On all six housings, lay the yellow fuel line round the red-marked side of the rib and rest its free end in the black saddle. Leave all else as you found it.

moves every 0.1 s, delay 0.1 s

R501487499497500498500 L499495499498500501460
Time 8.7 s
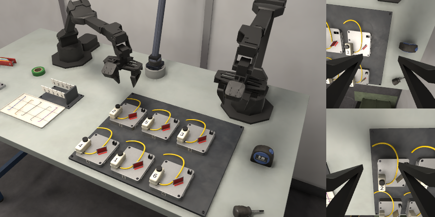C540 R462678497499600502589502455066 L556656435501600502589500455066

R495485504 L497499503498509499500
R485481512 L493504510497524497500
R474473524 L489511518497540494500
R464467533 L485515524497551492500
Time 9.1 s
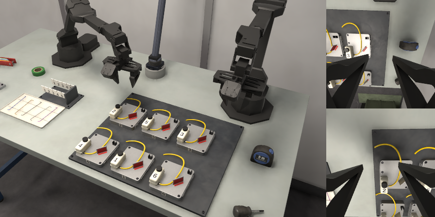C540 R459679501498600503590503456066 L555658437504600501578497438036

R457467540 L484517526497556491500
R453469544497500498500 L484518526497558490500
R452471545 L483519526496559491500
R452473546 L483521526496559491500
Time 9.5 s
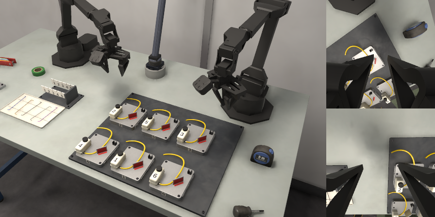C540 R445673514498600502590503456066 L550665445514599494526490404026

R452475546 L482523527496559491500
R452476547 L482525527497559491500
R452477547 L481530528497559490500
R452478548498500499500 L480536528498559490500
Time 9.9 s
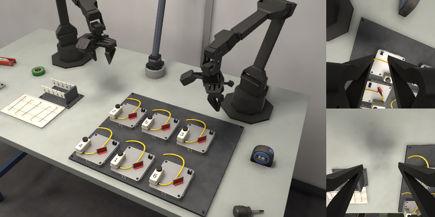C540 R431667529499600502590502456066 L544674454516597482460489409026

R455480544 L479541530498558490500
R460483539 L479545531498557490500
R471487529 L481542529498550491500
R482491517 L484536524499540493500
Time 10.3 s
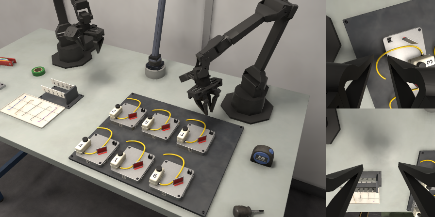C540 R419663542499600501590502456066 L538687464512595471414496449026

L489525516499527496500
hold
hold
R498495500
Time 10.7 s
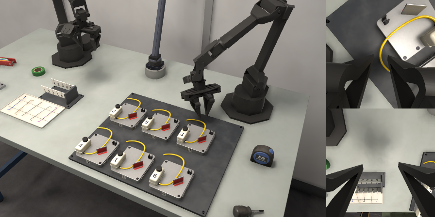C540 R417663544499600502590502456066 L535694468509594468405499469026

hold
L500506498
L501515495500500500500
L503521493
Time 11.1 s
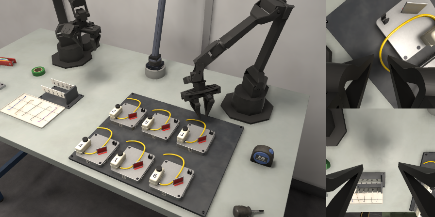C540 R417663544499600502590502456066 L535695467509594468404499471026

L504522492
L503517494
hold
hold
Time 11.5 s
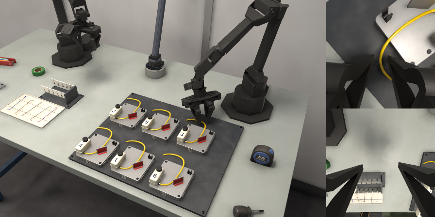C540 R417663544499600502590502456066 L536701466509594468405499470026

L501501498500500500474
hold
hold
hold
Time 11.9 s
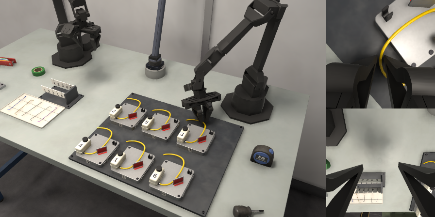C540 R417663544499600502590502456066 L536701466509594468405499470004

hold
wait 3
L496483497502501503500
L492465495505501505500
L488445491508502507500
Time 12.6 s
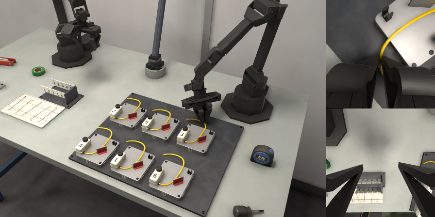C540 R417663544499600502590502456066 L537701466509595469404500472003

L484433487510502508500
L482430481512503508500
L480431475512505507500
L480439465513508505500
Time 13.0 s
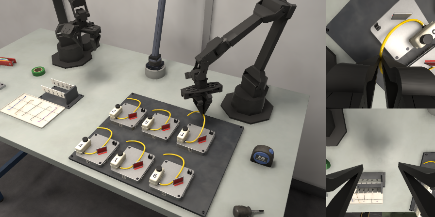C540 R417663544498600502590502456066 L533683462504598481403499476003

L481449457512512503500
L488464451511515501500
L496477450509518501500
L505489455507519501500
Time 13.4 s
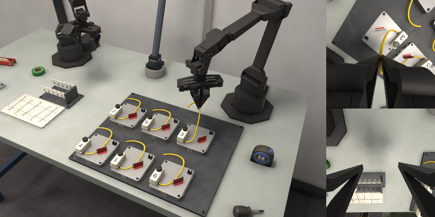C540 R417663544498600502590502456066 L529669450501600494400500491003

L513498462506520500500
L521509475504521500500
L527518488502522500500
L531527502500522500500
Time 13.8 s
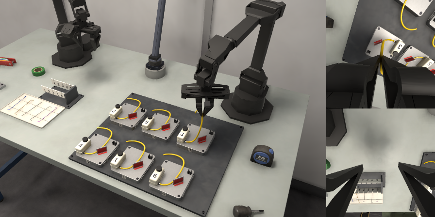C540 R417663544498600502590502456066 L534670439502600501401501515003

L533533516498522500500
L529535528497520501500
L522536536497517501500
L514534537498513501500
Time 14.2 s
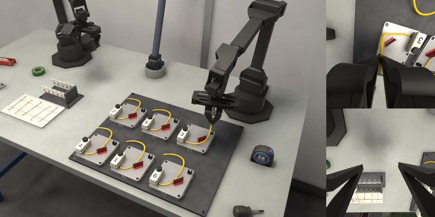C540 R417663544498600502590502456066 L543682444503600501408502538003

L506529534499510502500
L501524524500508501500
L500519515501506501500
L499512508
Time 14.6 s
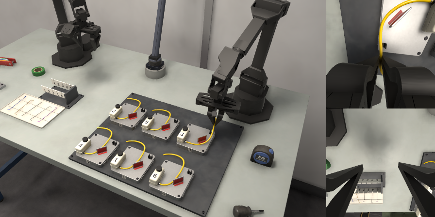C540 R417663544498600502590502456066 L546692454503600501412502547003

hold
L499503502500501500500
hold
hold
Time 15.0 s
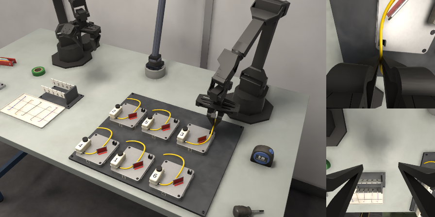C540 R417663544498600502590502456066 L546695455503600502413502549003

L498504501500500500500
L498509502500499500500
L498512503
L499512503500499499500
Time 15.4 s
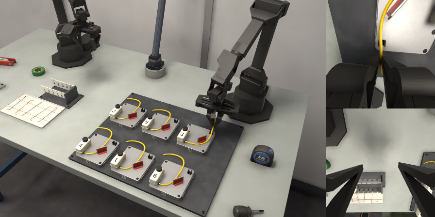C540 R417663544498600502590502456066 L546696455504600502413502549003

L499508503
hold
hold
hold
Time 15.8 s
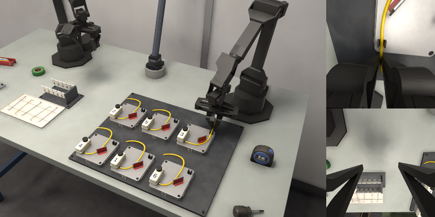C540 R417663544498600502590502456066 L546699456504600502412503548003

hold
L499500501500500500537
hold
hold
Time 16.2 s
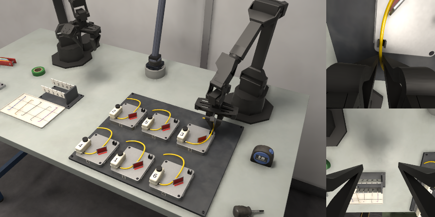C540 R417663544498600502590502456066 L546699456505600502412503548016

hold
hold
hold
hold
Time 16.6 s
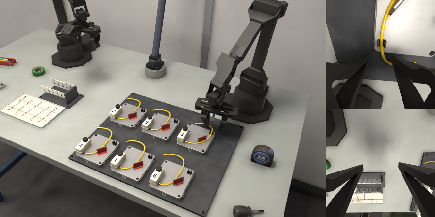C540 R417663544498600502590502456066 L546699456505600502412503548040

hold
L496484496496495502500
L492471493493489504500
L483464497490484505500
L472466504489482505500
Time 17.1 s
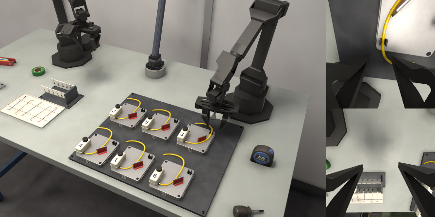C540 R417663544498600502590502456066 L546694456504600499408504538040

R499494499499500499500 L462476516489481504500
L456484524489481503486
L451489528489481504500
L449493530490482504500
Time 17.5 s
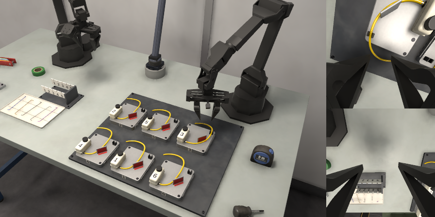C540 R416663544498600502590503456066 L535690462503599489401505514030

L448495531490482504500
L447496532490481504500
L447498533490481504500
L447499532490481504500
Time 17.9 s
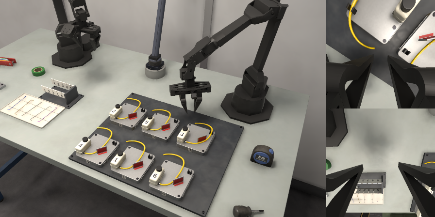C540 R416663544498600502590503456066 L520690473505598480400503491026

L449501531490481503500
L451501529490481503500
L457502525491483503500
L465501520493487503500
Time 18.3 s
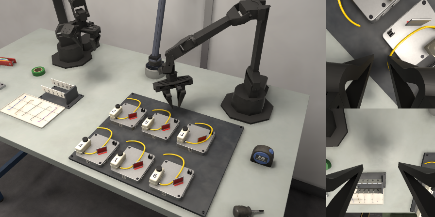C540 R416663544498600502590503456066 L506692482509595471405499469026

L476499513496492503500
hold
L490495503499498503500
hold
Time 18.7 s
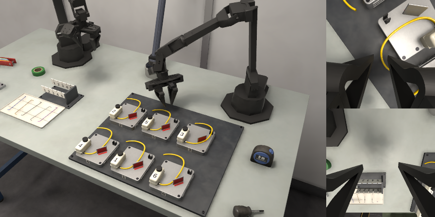C540 R416663544498600502590503456066 L502693485511594469408498462026

hold
L498506496500501501500
L503518491
L505524489500502500500
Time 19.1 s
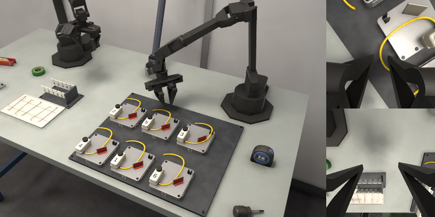C540 R416663544498600502590503456066 L501695485510594469407497462026

L507523488
L504514492
hold
hold
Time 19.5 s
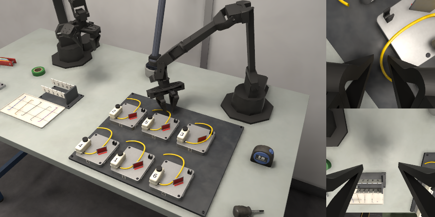C540 R416663544498600502590503456066 L503701482510594469407498463026

L499499497500500501474
hold
hold
hold
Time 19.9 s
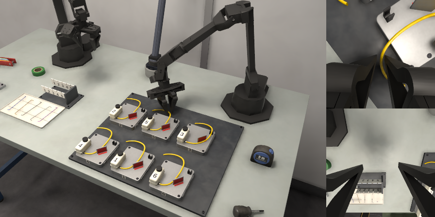C540 R416663544498600502590503456066 L503702482510594469407497463005

L500498498500500500500
hold
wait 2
L495480497503500503500
L491461496506500506500
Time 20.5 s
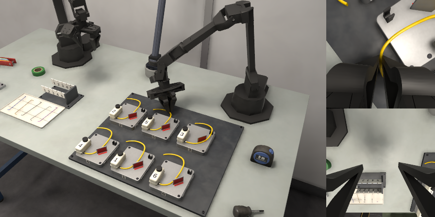C540 R416663544498600502590503456066 L503702482510594469407498463003

L487439492510500509500
L482425488513502511500
L480423480514506510500
L478426473514511508500
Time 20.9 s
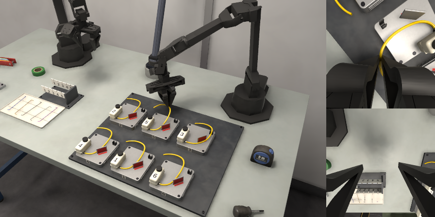C540 R416663544498600502590503456066 L501688480506598479406498466003

L478436465513516506500
L481448460511519505500
L488462455510520504500
L497477453508521502500
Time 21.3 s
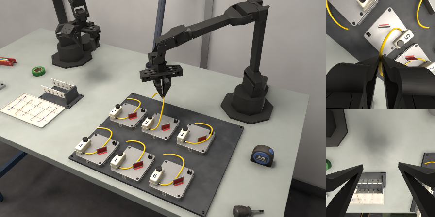C540 R416663544498600502590503456066 L496671470500600493401499485003

L508490456507521500500
L517501463506522500500
L524510477504523500500
L529518492502523501500
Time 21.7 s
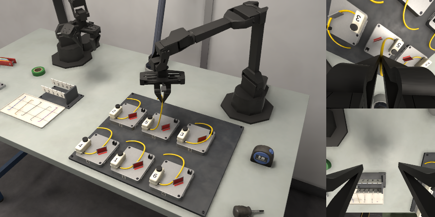C540 R416663544498600502590503456066 L499669457501600501401501510003

L533527510500524501500
L532531525498523502500
L527536537498521502500
L519538546499518502500
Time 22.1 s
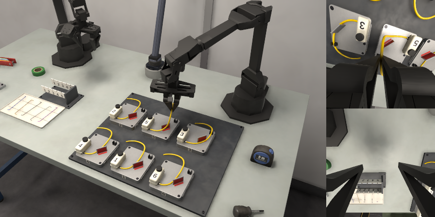C540 R416663544498600502590503456066 L509680459503600502406502534003

L511538542500514502500
L505536532500510502500
L502529518500506502500
L500523509
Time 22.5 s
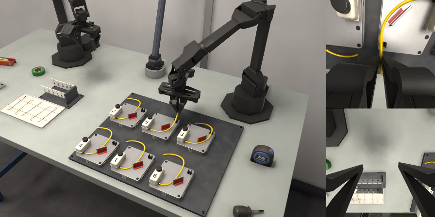C540 R416663544498600502590503456066 L513693471503600502412502548003

L500515504
hold
hold
hold
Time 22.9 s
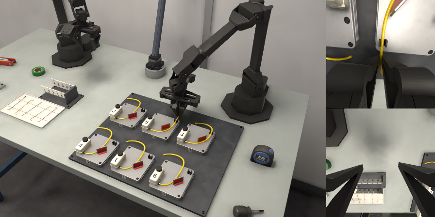C540 R416663544498600502590503456066 L514698473502600502413501549003

hold
L499499501500502500537
hold
hold
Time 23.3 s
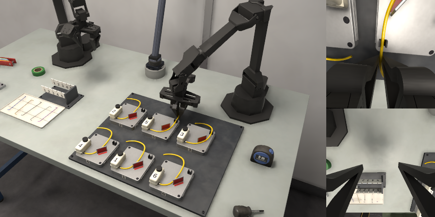C540 R416663544498600502590503456066 L514699473503600502413501549014

L498498501
hold
L498498501500501501500
hold
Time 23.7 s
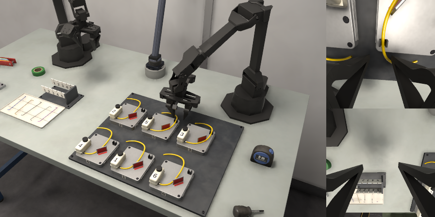C540 R416663544498600502590503456066 L514699473503600502413502549040

hold
L495482497497496503500
L490468496494492505500
L479462503491487506500
L465465514490485507486
L454475526489484506500
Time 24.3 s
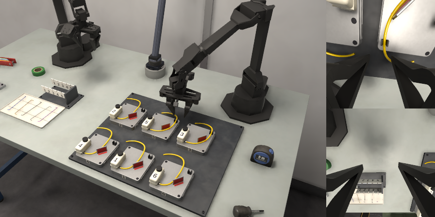C540 R416663544498600502590503456066 L512693472502600497408503539039

L447482534489484506500
L445489538489484505500
L444492540489484506500
L443495540489484506500
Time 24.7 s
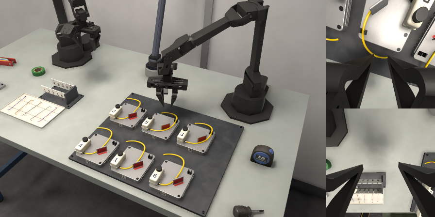C540 R416663544498600502590503456066 L498689482500599486402503520026

L443497540490484506500
L445499538490484505500
L448500535490485505500
L456500529492487505500
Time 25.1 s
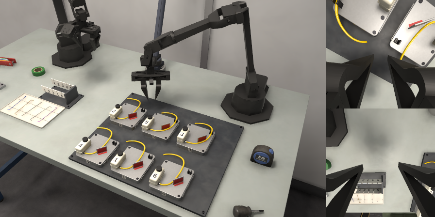C540 R416663544498600502590503456066 L482691494500597474400500500026

L465499522493490505500
L477496514496494504500
L485494507
hold
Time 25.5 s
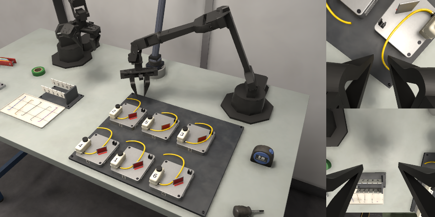C540 R416663544498600502590503456066 L473693501501595468401498490026

hold
L496504497500500502500
L499515493500500501500
L500522490499500501500
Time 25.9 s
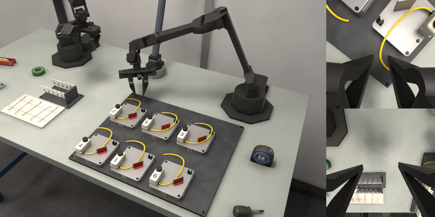C540 R416663544498600502590503456066 L472694501501595467401498490026

L501522489
L500514491
hold
hold
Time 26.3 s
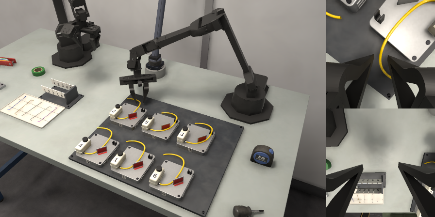C540 R416663544498600502590503456066 L472701499502594467400498490026

L499497498500499501474
hold
hold
hold
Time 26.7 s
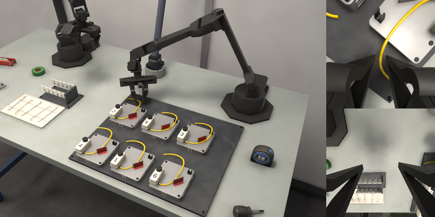C540 R416663544498600502590503456066 L472701499501594467400498490011

hold
hold
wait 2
L493476498504500503500
L487457497508500504500
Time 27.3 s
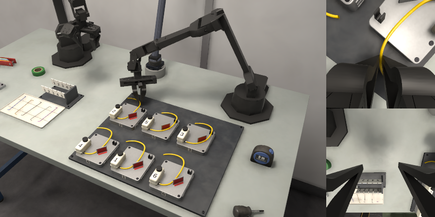C540 R416663544498600502590503456066 L473702499502594467400498490003

L481435494512501506500
L476418488515502507500
L474417480516504506500
L474423470516506505500
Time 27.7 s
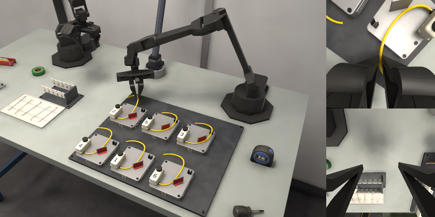C540 R416663544498600502590503456066 L469689497502598478400500493003

L477431457515507504500
L484443447514508504500
L499465441512509502500
L514484443510512501500
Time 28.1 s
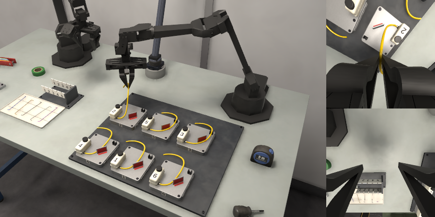C540 R416663544498600502590503456066 L463671485499600494400499503003

L525502459507516501500
L532514481504520501500
L533520507501523503500
L531525527500525503500
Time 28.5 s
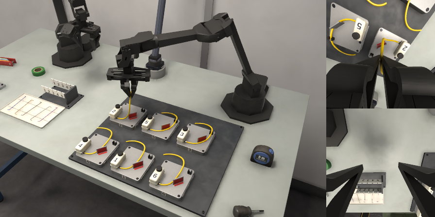C540 R416663544498600502590503456066 L471676472502600502402502521003

L525530541499523503500
L518533549500519503500
L511533545500515503500
L506532533500510503500
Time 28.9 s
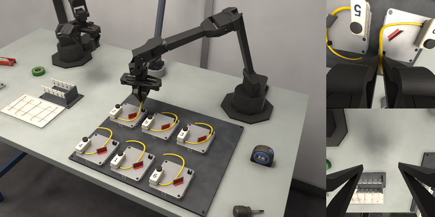C540 R416663544498600502590503456066 L479689483503600502409502542003

L502524518500506502500
L500519508500503502500
L499512503
hold
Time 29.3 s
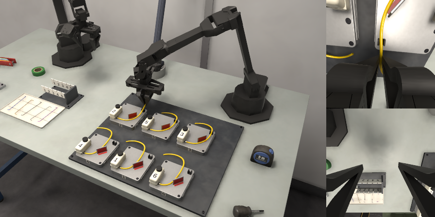C540 R416663544498600502590503456066 L481698489502600502412501548003

hold
hold
hold
L499497502500501501537
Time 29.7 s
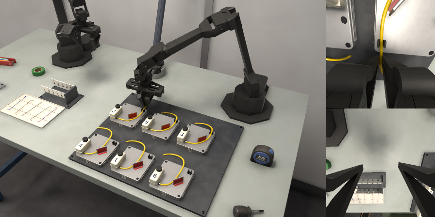C540 R416663544498600502590503456066 L481699489502600502412501548003

hold
hold
hold
hold
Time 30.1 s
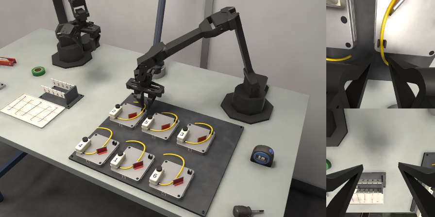C540 R416663544498600502590503456066 L481699489502600502412501548035

hold
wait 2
L494478499497495503500
L488461494495490506500
L476451482492484507500
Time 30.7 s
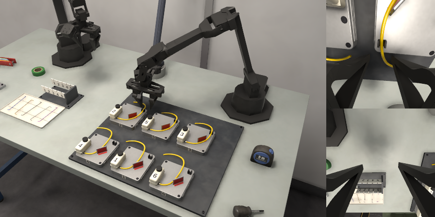C540 R416663544498600502590503456066 L481699489503600501411503546040

L463447469490481509486
L457455460489479508500
L457467455489478507500
L459479456489478506500
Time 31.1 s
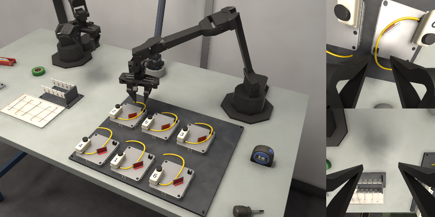C540 R416663544498600502590503456066 L472687481499600491404501527026

L461484459489478506500
L462490462489478506500
L462496462489479506500
L462503460489479506500
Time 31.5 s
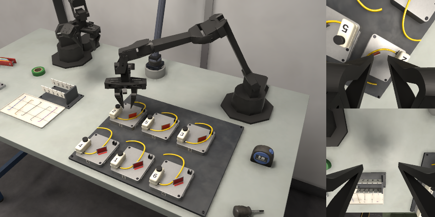C540 R416663544498600502590503456066 L461685469499598479400499503026

L462509459489480506500
L467511463491483506500
L474508470493487505500
L483501481
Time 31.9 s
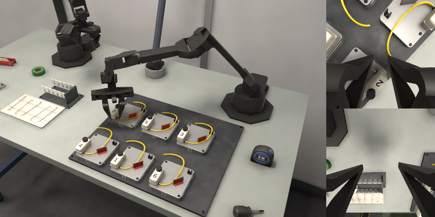C540 R416663544498600502590503456066 L450691458501595469402495483026

hold
hold
hold
L498501493499499502500
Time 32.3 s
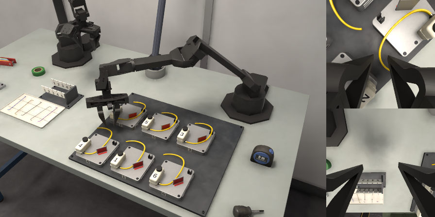C540 R416663544498600502590503456066 L448693456502594467402495480026

L500513491498500501500
L501519489
L502519489
L501510491499499501500
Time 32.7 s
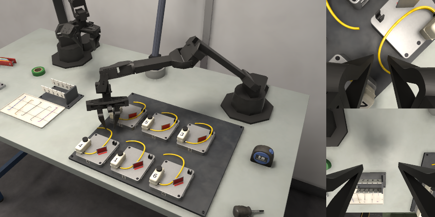C540 R416663544498600502590503456066 L448698454502594466402495481026

hold
hold
L499494497499499501474
hold
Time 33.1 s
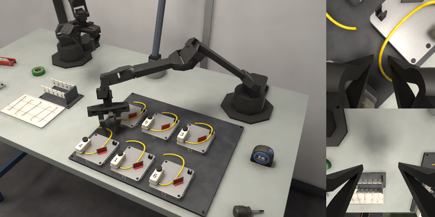C540 R416663544498600502590503456066 L448701453502594466402495480026

L499494497
hold
hold
hold
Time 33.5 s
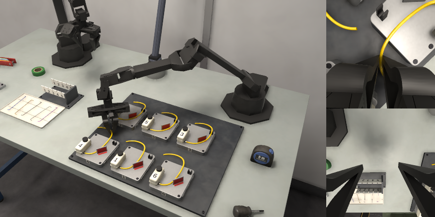C540 R416663544498600502590503456066 L449702453503594466402496480003

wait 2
L494472497502500506500
L491453496504501510500
L487433493507503514500
L483414488508504520500
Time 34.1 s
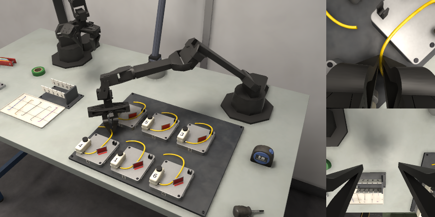C540 R416663544498600502590503456066 L448699454501595470402495482003

L480409482507505524500
L479412477505506526500
L478419473502508527500
L479425469499509526500
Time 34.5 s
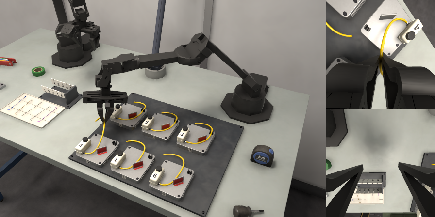C540 R416663544498600502590503456066 L443680448480596479404477487003

L483435463497511524500
L490445457495513521500
L498455451493516516500
L507463449492517510500
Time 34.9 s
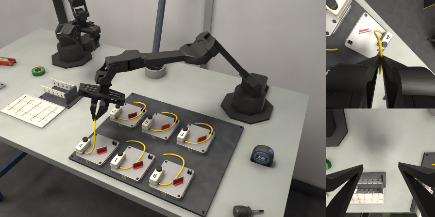C540 R416663544498600502590503456066 L439671437460590481408460503003

L516480459493516501500
L520491472496516495500
L521501488498515490500
L520509500500515487500
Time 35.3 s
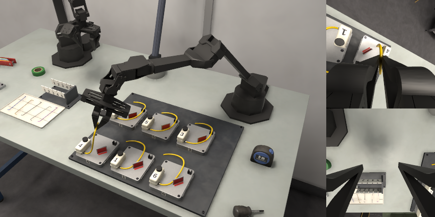C540 R416663544498600502590503456066 L445671427462591485408466521003

L521515509501514485500
L522518515502513483500
L522520520503512482500
L520526528504512481500
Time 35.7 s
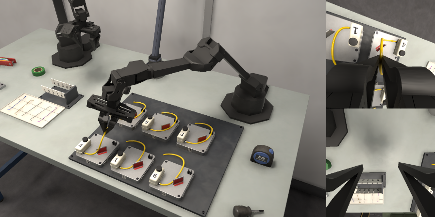C540 R416663544498600502590503456066 L453679430479597491407483534003

L515529537505512481500
L511531541506511483500
L506531537505510487500
L502529527504508491500
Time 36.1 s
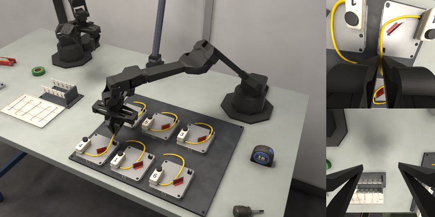C540 R416663544498600502590503456066 L457690441498600499410499544003

L500523515
L499517506
L498508502
hold
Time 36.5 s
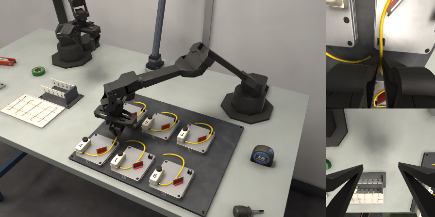C540 R416663544498600502590503456066 L458698444503600501412502547003

hold
L498495501
L498495501499501502537
hold
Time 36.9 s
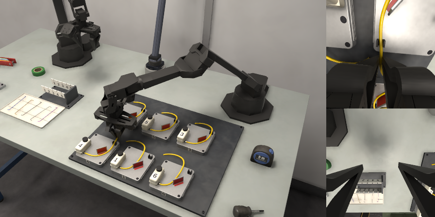C540 R416663544498600502590503456066 L458699444503600501412502547007

hold
hold
hold
hold
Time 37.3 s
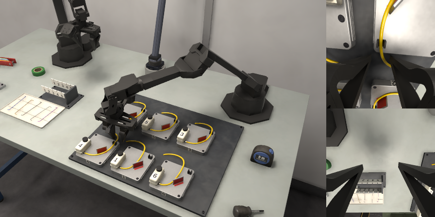C540 R416663544498600502590503456066 L458700444503600501412502547040

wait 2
L493470499497496504500
L492453497494490505500
L496449496491484506500
L504454496489481506486
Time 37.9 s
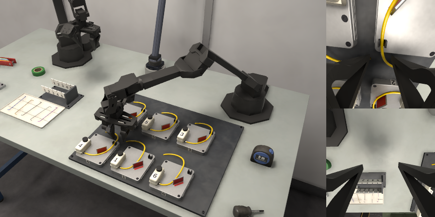C540 R416663544498600502590503456066 L458697443504600499409504541040

L512462497488480507500
L518470497488479506500
L521476497488479505500
L522479497488479505500
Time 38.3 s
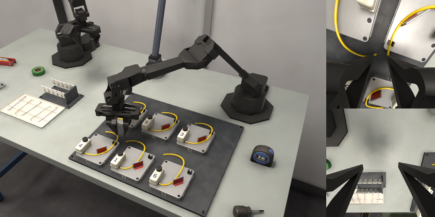C540 R416663544498600502590503456066 L462691442503599489402505518026

L522481497488479505500
L521483497488480505500
L521486497488480505500
L521488496488480505500
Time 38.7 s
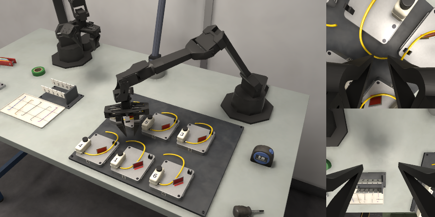C540 R416663544498600502590503456066 L470691441506597479400505493026

L520491496488480505500
L518492496489481505500
L512490497492487505500
hold
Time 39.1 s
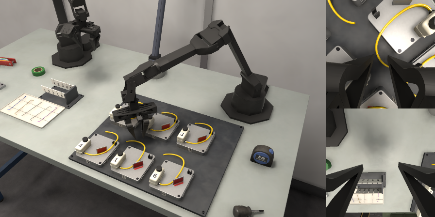C540 R416663544498600502590503456066 L478694439511595470405501469026

hold
hold
L499498496498499503500
L501511492499499502500
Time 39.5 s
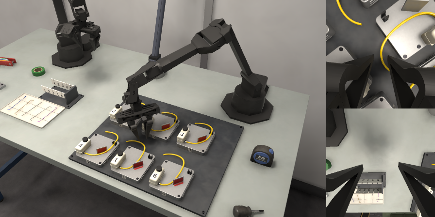C540 R416662544498600502590503456066 L479694439512594468406501466026

L502517490
L503518490
L503511491
hold
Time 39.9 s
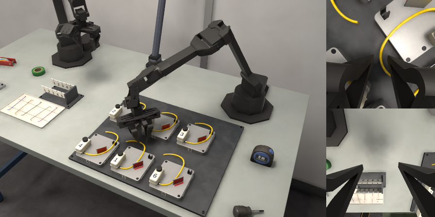C540 R416662544498600502590503456066 L479700437511594468406500466026

hold
L500496497499499501474
hold
hold
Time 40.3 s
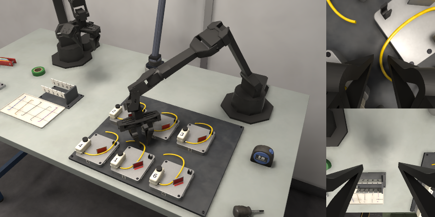C540 R416662544498600502590503456066 L480701437511594468406500466019

hold
hold
hold
hold
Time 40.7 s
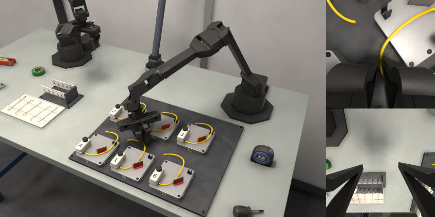C540 R416662544498600502590503456066 L480701437511594468406500466003

hold
L496474496502499504500
L493453494505500507500
L489430489509501509500
L486414482511502512500
L482415475513506511500
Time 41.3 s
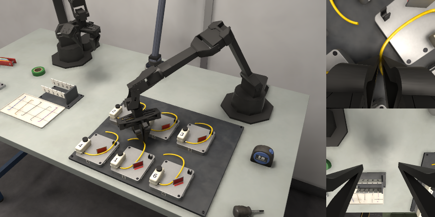C540 R416662544498600502590503456066 L479693436510597476405501468003

L480423467513510509500
L481434459510515509500
L485451454507518508500
L493463451503521510500
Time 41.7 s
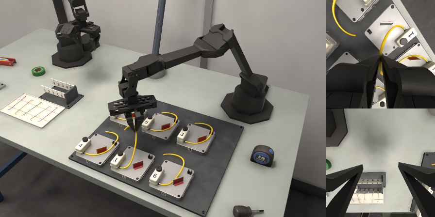C540 R416662544498600502590503456066 L473673427500599489402498480003

L502475451500522510500
L512486458498522508500
L520495467498522504500
L525505482500522500500
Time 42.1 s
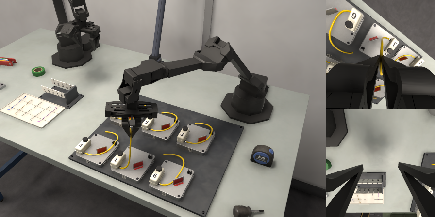C540 R416662544498600502590503456066 L474669413491599493401491505003

L530511496502522495500
L532513510503521493500
L531517521503520492500
L526523534502518494500
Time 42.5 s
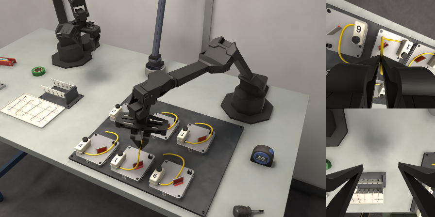C540 R416662544498600502590503456066 L484679412498600499404499529003

L518528543500516497500
L508527543498514500500
L500525535498512503500
L498521521498508503500
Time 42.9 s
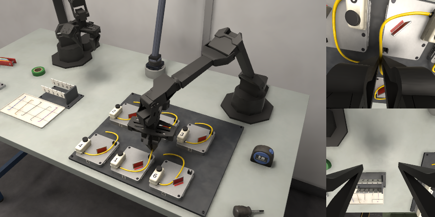C540 R416662544498600502590503456066 L490692424506600502410504544003

L499516509499504503500
L498507502
L498500501499501502500
hold
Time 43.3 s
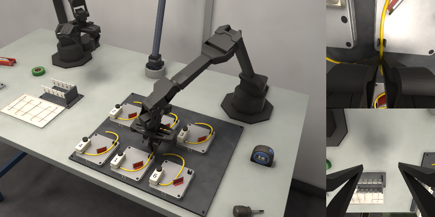C540 R416662544498600502590503456066 L490699427504600502412503548003

L498496500
hold
hold
L498495500499501501537
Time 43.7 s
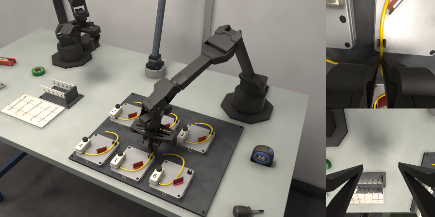C540 R416662544498600502590503456066 L490699427504600502412503548003

hold
hold
hold
hold
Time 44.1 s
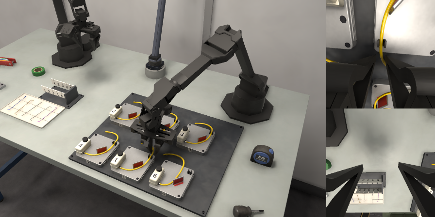C540 R416662544498600502590503456066 L490699427504600502412503548026

hold
hold
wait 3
L493478497496496503500
L491462494493491505500
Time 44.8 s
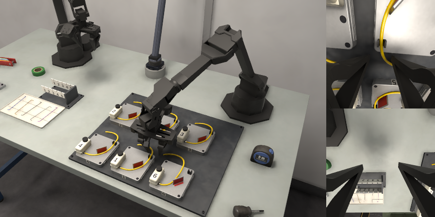C540 R416662544498600502590503456066 L491699427505600501412503548040

L497458494490486505500
L504458494488483506486
L514466494487481506500
L523475494488480505500
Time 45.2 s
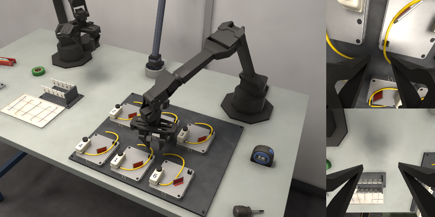C540 R416662544498600502590503456066 L492692426503600493405505530027

L526479493488479505500
L527481492488479505500
L528485491487479505500
L528488491487480505500
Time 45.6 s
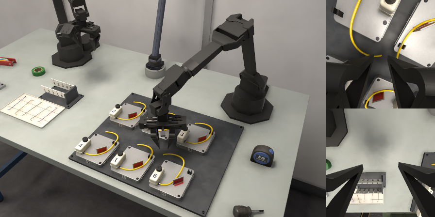C540 R416662544498600502590503456066 L501690425504598483400505507026

L527491492487480504500
L526493492487480504500
L525495492488480504500
L522497492489483504500
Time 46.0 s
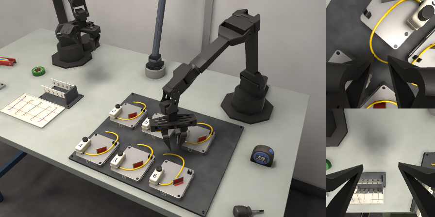C540 R416662544498600502590503456066 L509692423508596473401503484026

L515495493491488504500
hold
hold
hold
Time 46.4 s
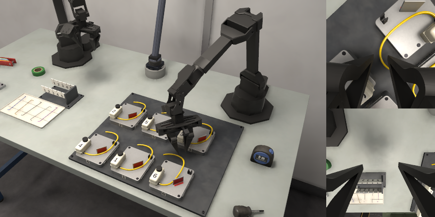C540 R416662544498600502590503456066 L513693422510594468403501474026

L501502494498500502500
L502514491499500501500
L504521490499500500500
L505522491
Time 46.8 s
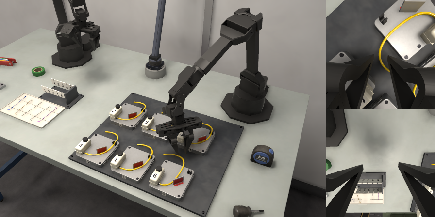C540 R416662544498600502590503456066 L513697421509594467403500475026

L504514493
hold
hold
L501498497499500501474
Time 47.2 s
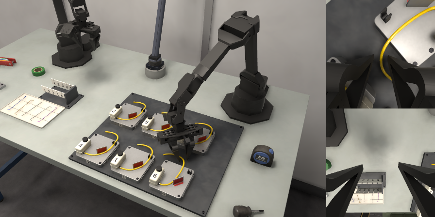C540 R416662544498600502590503456066 L514701420510594467403501475026

hold
hold
hold
hold
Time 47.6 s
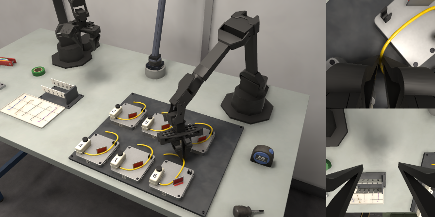C540 R416662544498600502590503456066 L514701420509594467403501475003

hold
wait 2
L496477495501500503500
L491457493504500505500
L486436489507501507500
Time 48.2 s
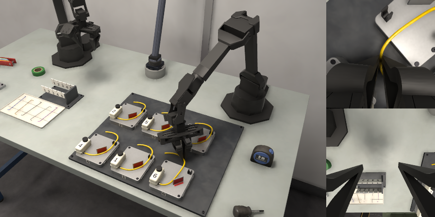C540 R416662544498600502590503456066 L514700420510595470403503476003

L482421485510501508500
L480422479512501507500
L479427472513502506500
L480438462513506505500
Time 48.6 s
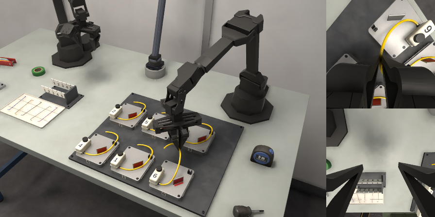C540 R416662544498600502590503456066 L509679415505598483402501479003

L484449454513510503500
L493462450511515502500
L502474450509518502500
L512488458507520501500
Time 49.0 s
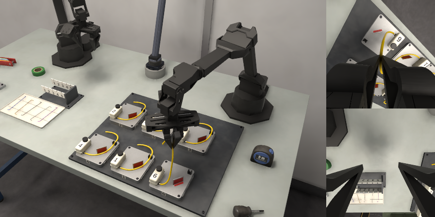C540 R416662544498600502590503456066 L505669402503600497400502495003

L519498467504521501500
L526507481502522500500
L531514494500523500500
L534524510499523500500
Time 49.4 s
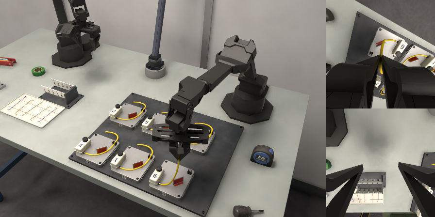C540 R416662544498600502590503456066 L512674394505600504402504520003

L533525523497522501500
L526527535496519502500
L517530542497516502500
L508529538497513502500
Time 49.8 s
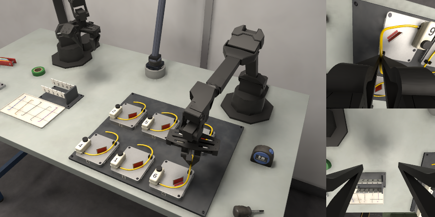C540 R416662544498600502590503456066 L522687403506600503409504540003

L500525528497510502500
L498521516498507502500
L498516507
L499508502499502501500
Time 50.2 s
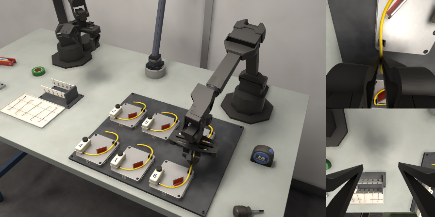C540 R416662544498600502590503456066 L523697410506600502412504548003

L498503501
hold
hold
hold
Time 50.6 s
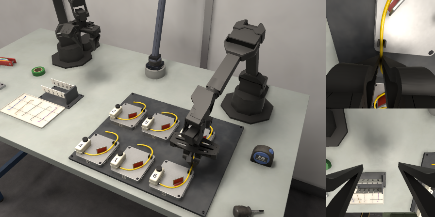C540 R416662544498600502590503456066 L523698411506600502412504548003

L498497500499501501537
hold
hold
hold
hold
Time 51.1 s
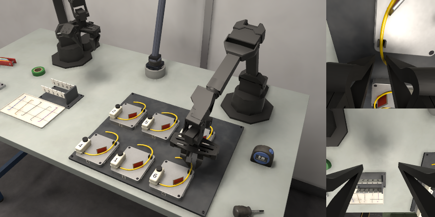C540 R416662544498600502590503456066 L523699411506600502412504548029

hold
hold
hold
L495476496498501502500
L494456494496501503500
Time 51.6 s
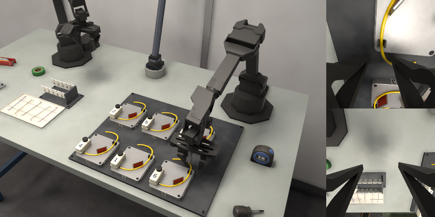C540 R416662544498600502590503456066 L523699411506600502412504548040

L497436498
L501424506
L511425519496501503500
L519433528498501502500
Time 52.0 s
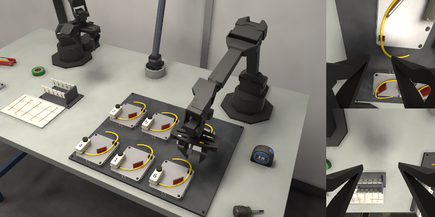C540 R416662544498600502590503456066 L524685412506600502412504548040

L522443532
L521456530
L514469521
L507479512
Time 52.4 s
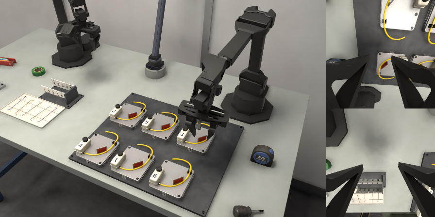C540 R416662544498600502590503456066 L530670421506600502412504548040

hold
hold
hold
hold
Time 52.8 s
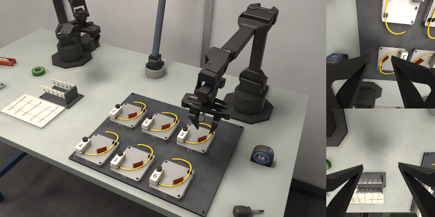C540 R416662544498600502590503456066 L532669422506600502412504548040

hold
hold
hold
hold
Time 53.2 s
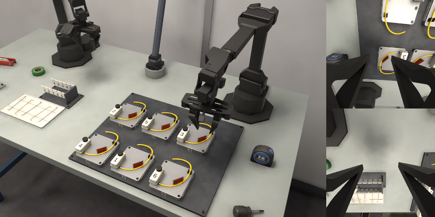C540 R416662544498600502590503456066 L532669422506600502412504548040

hold
hold
hold
hold
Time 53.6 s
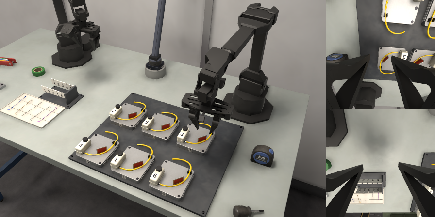C540 R416662544498600502590503456066 L532669422506600502412504548040

done
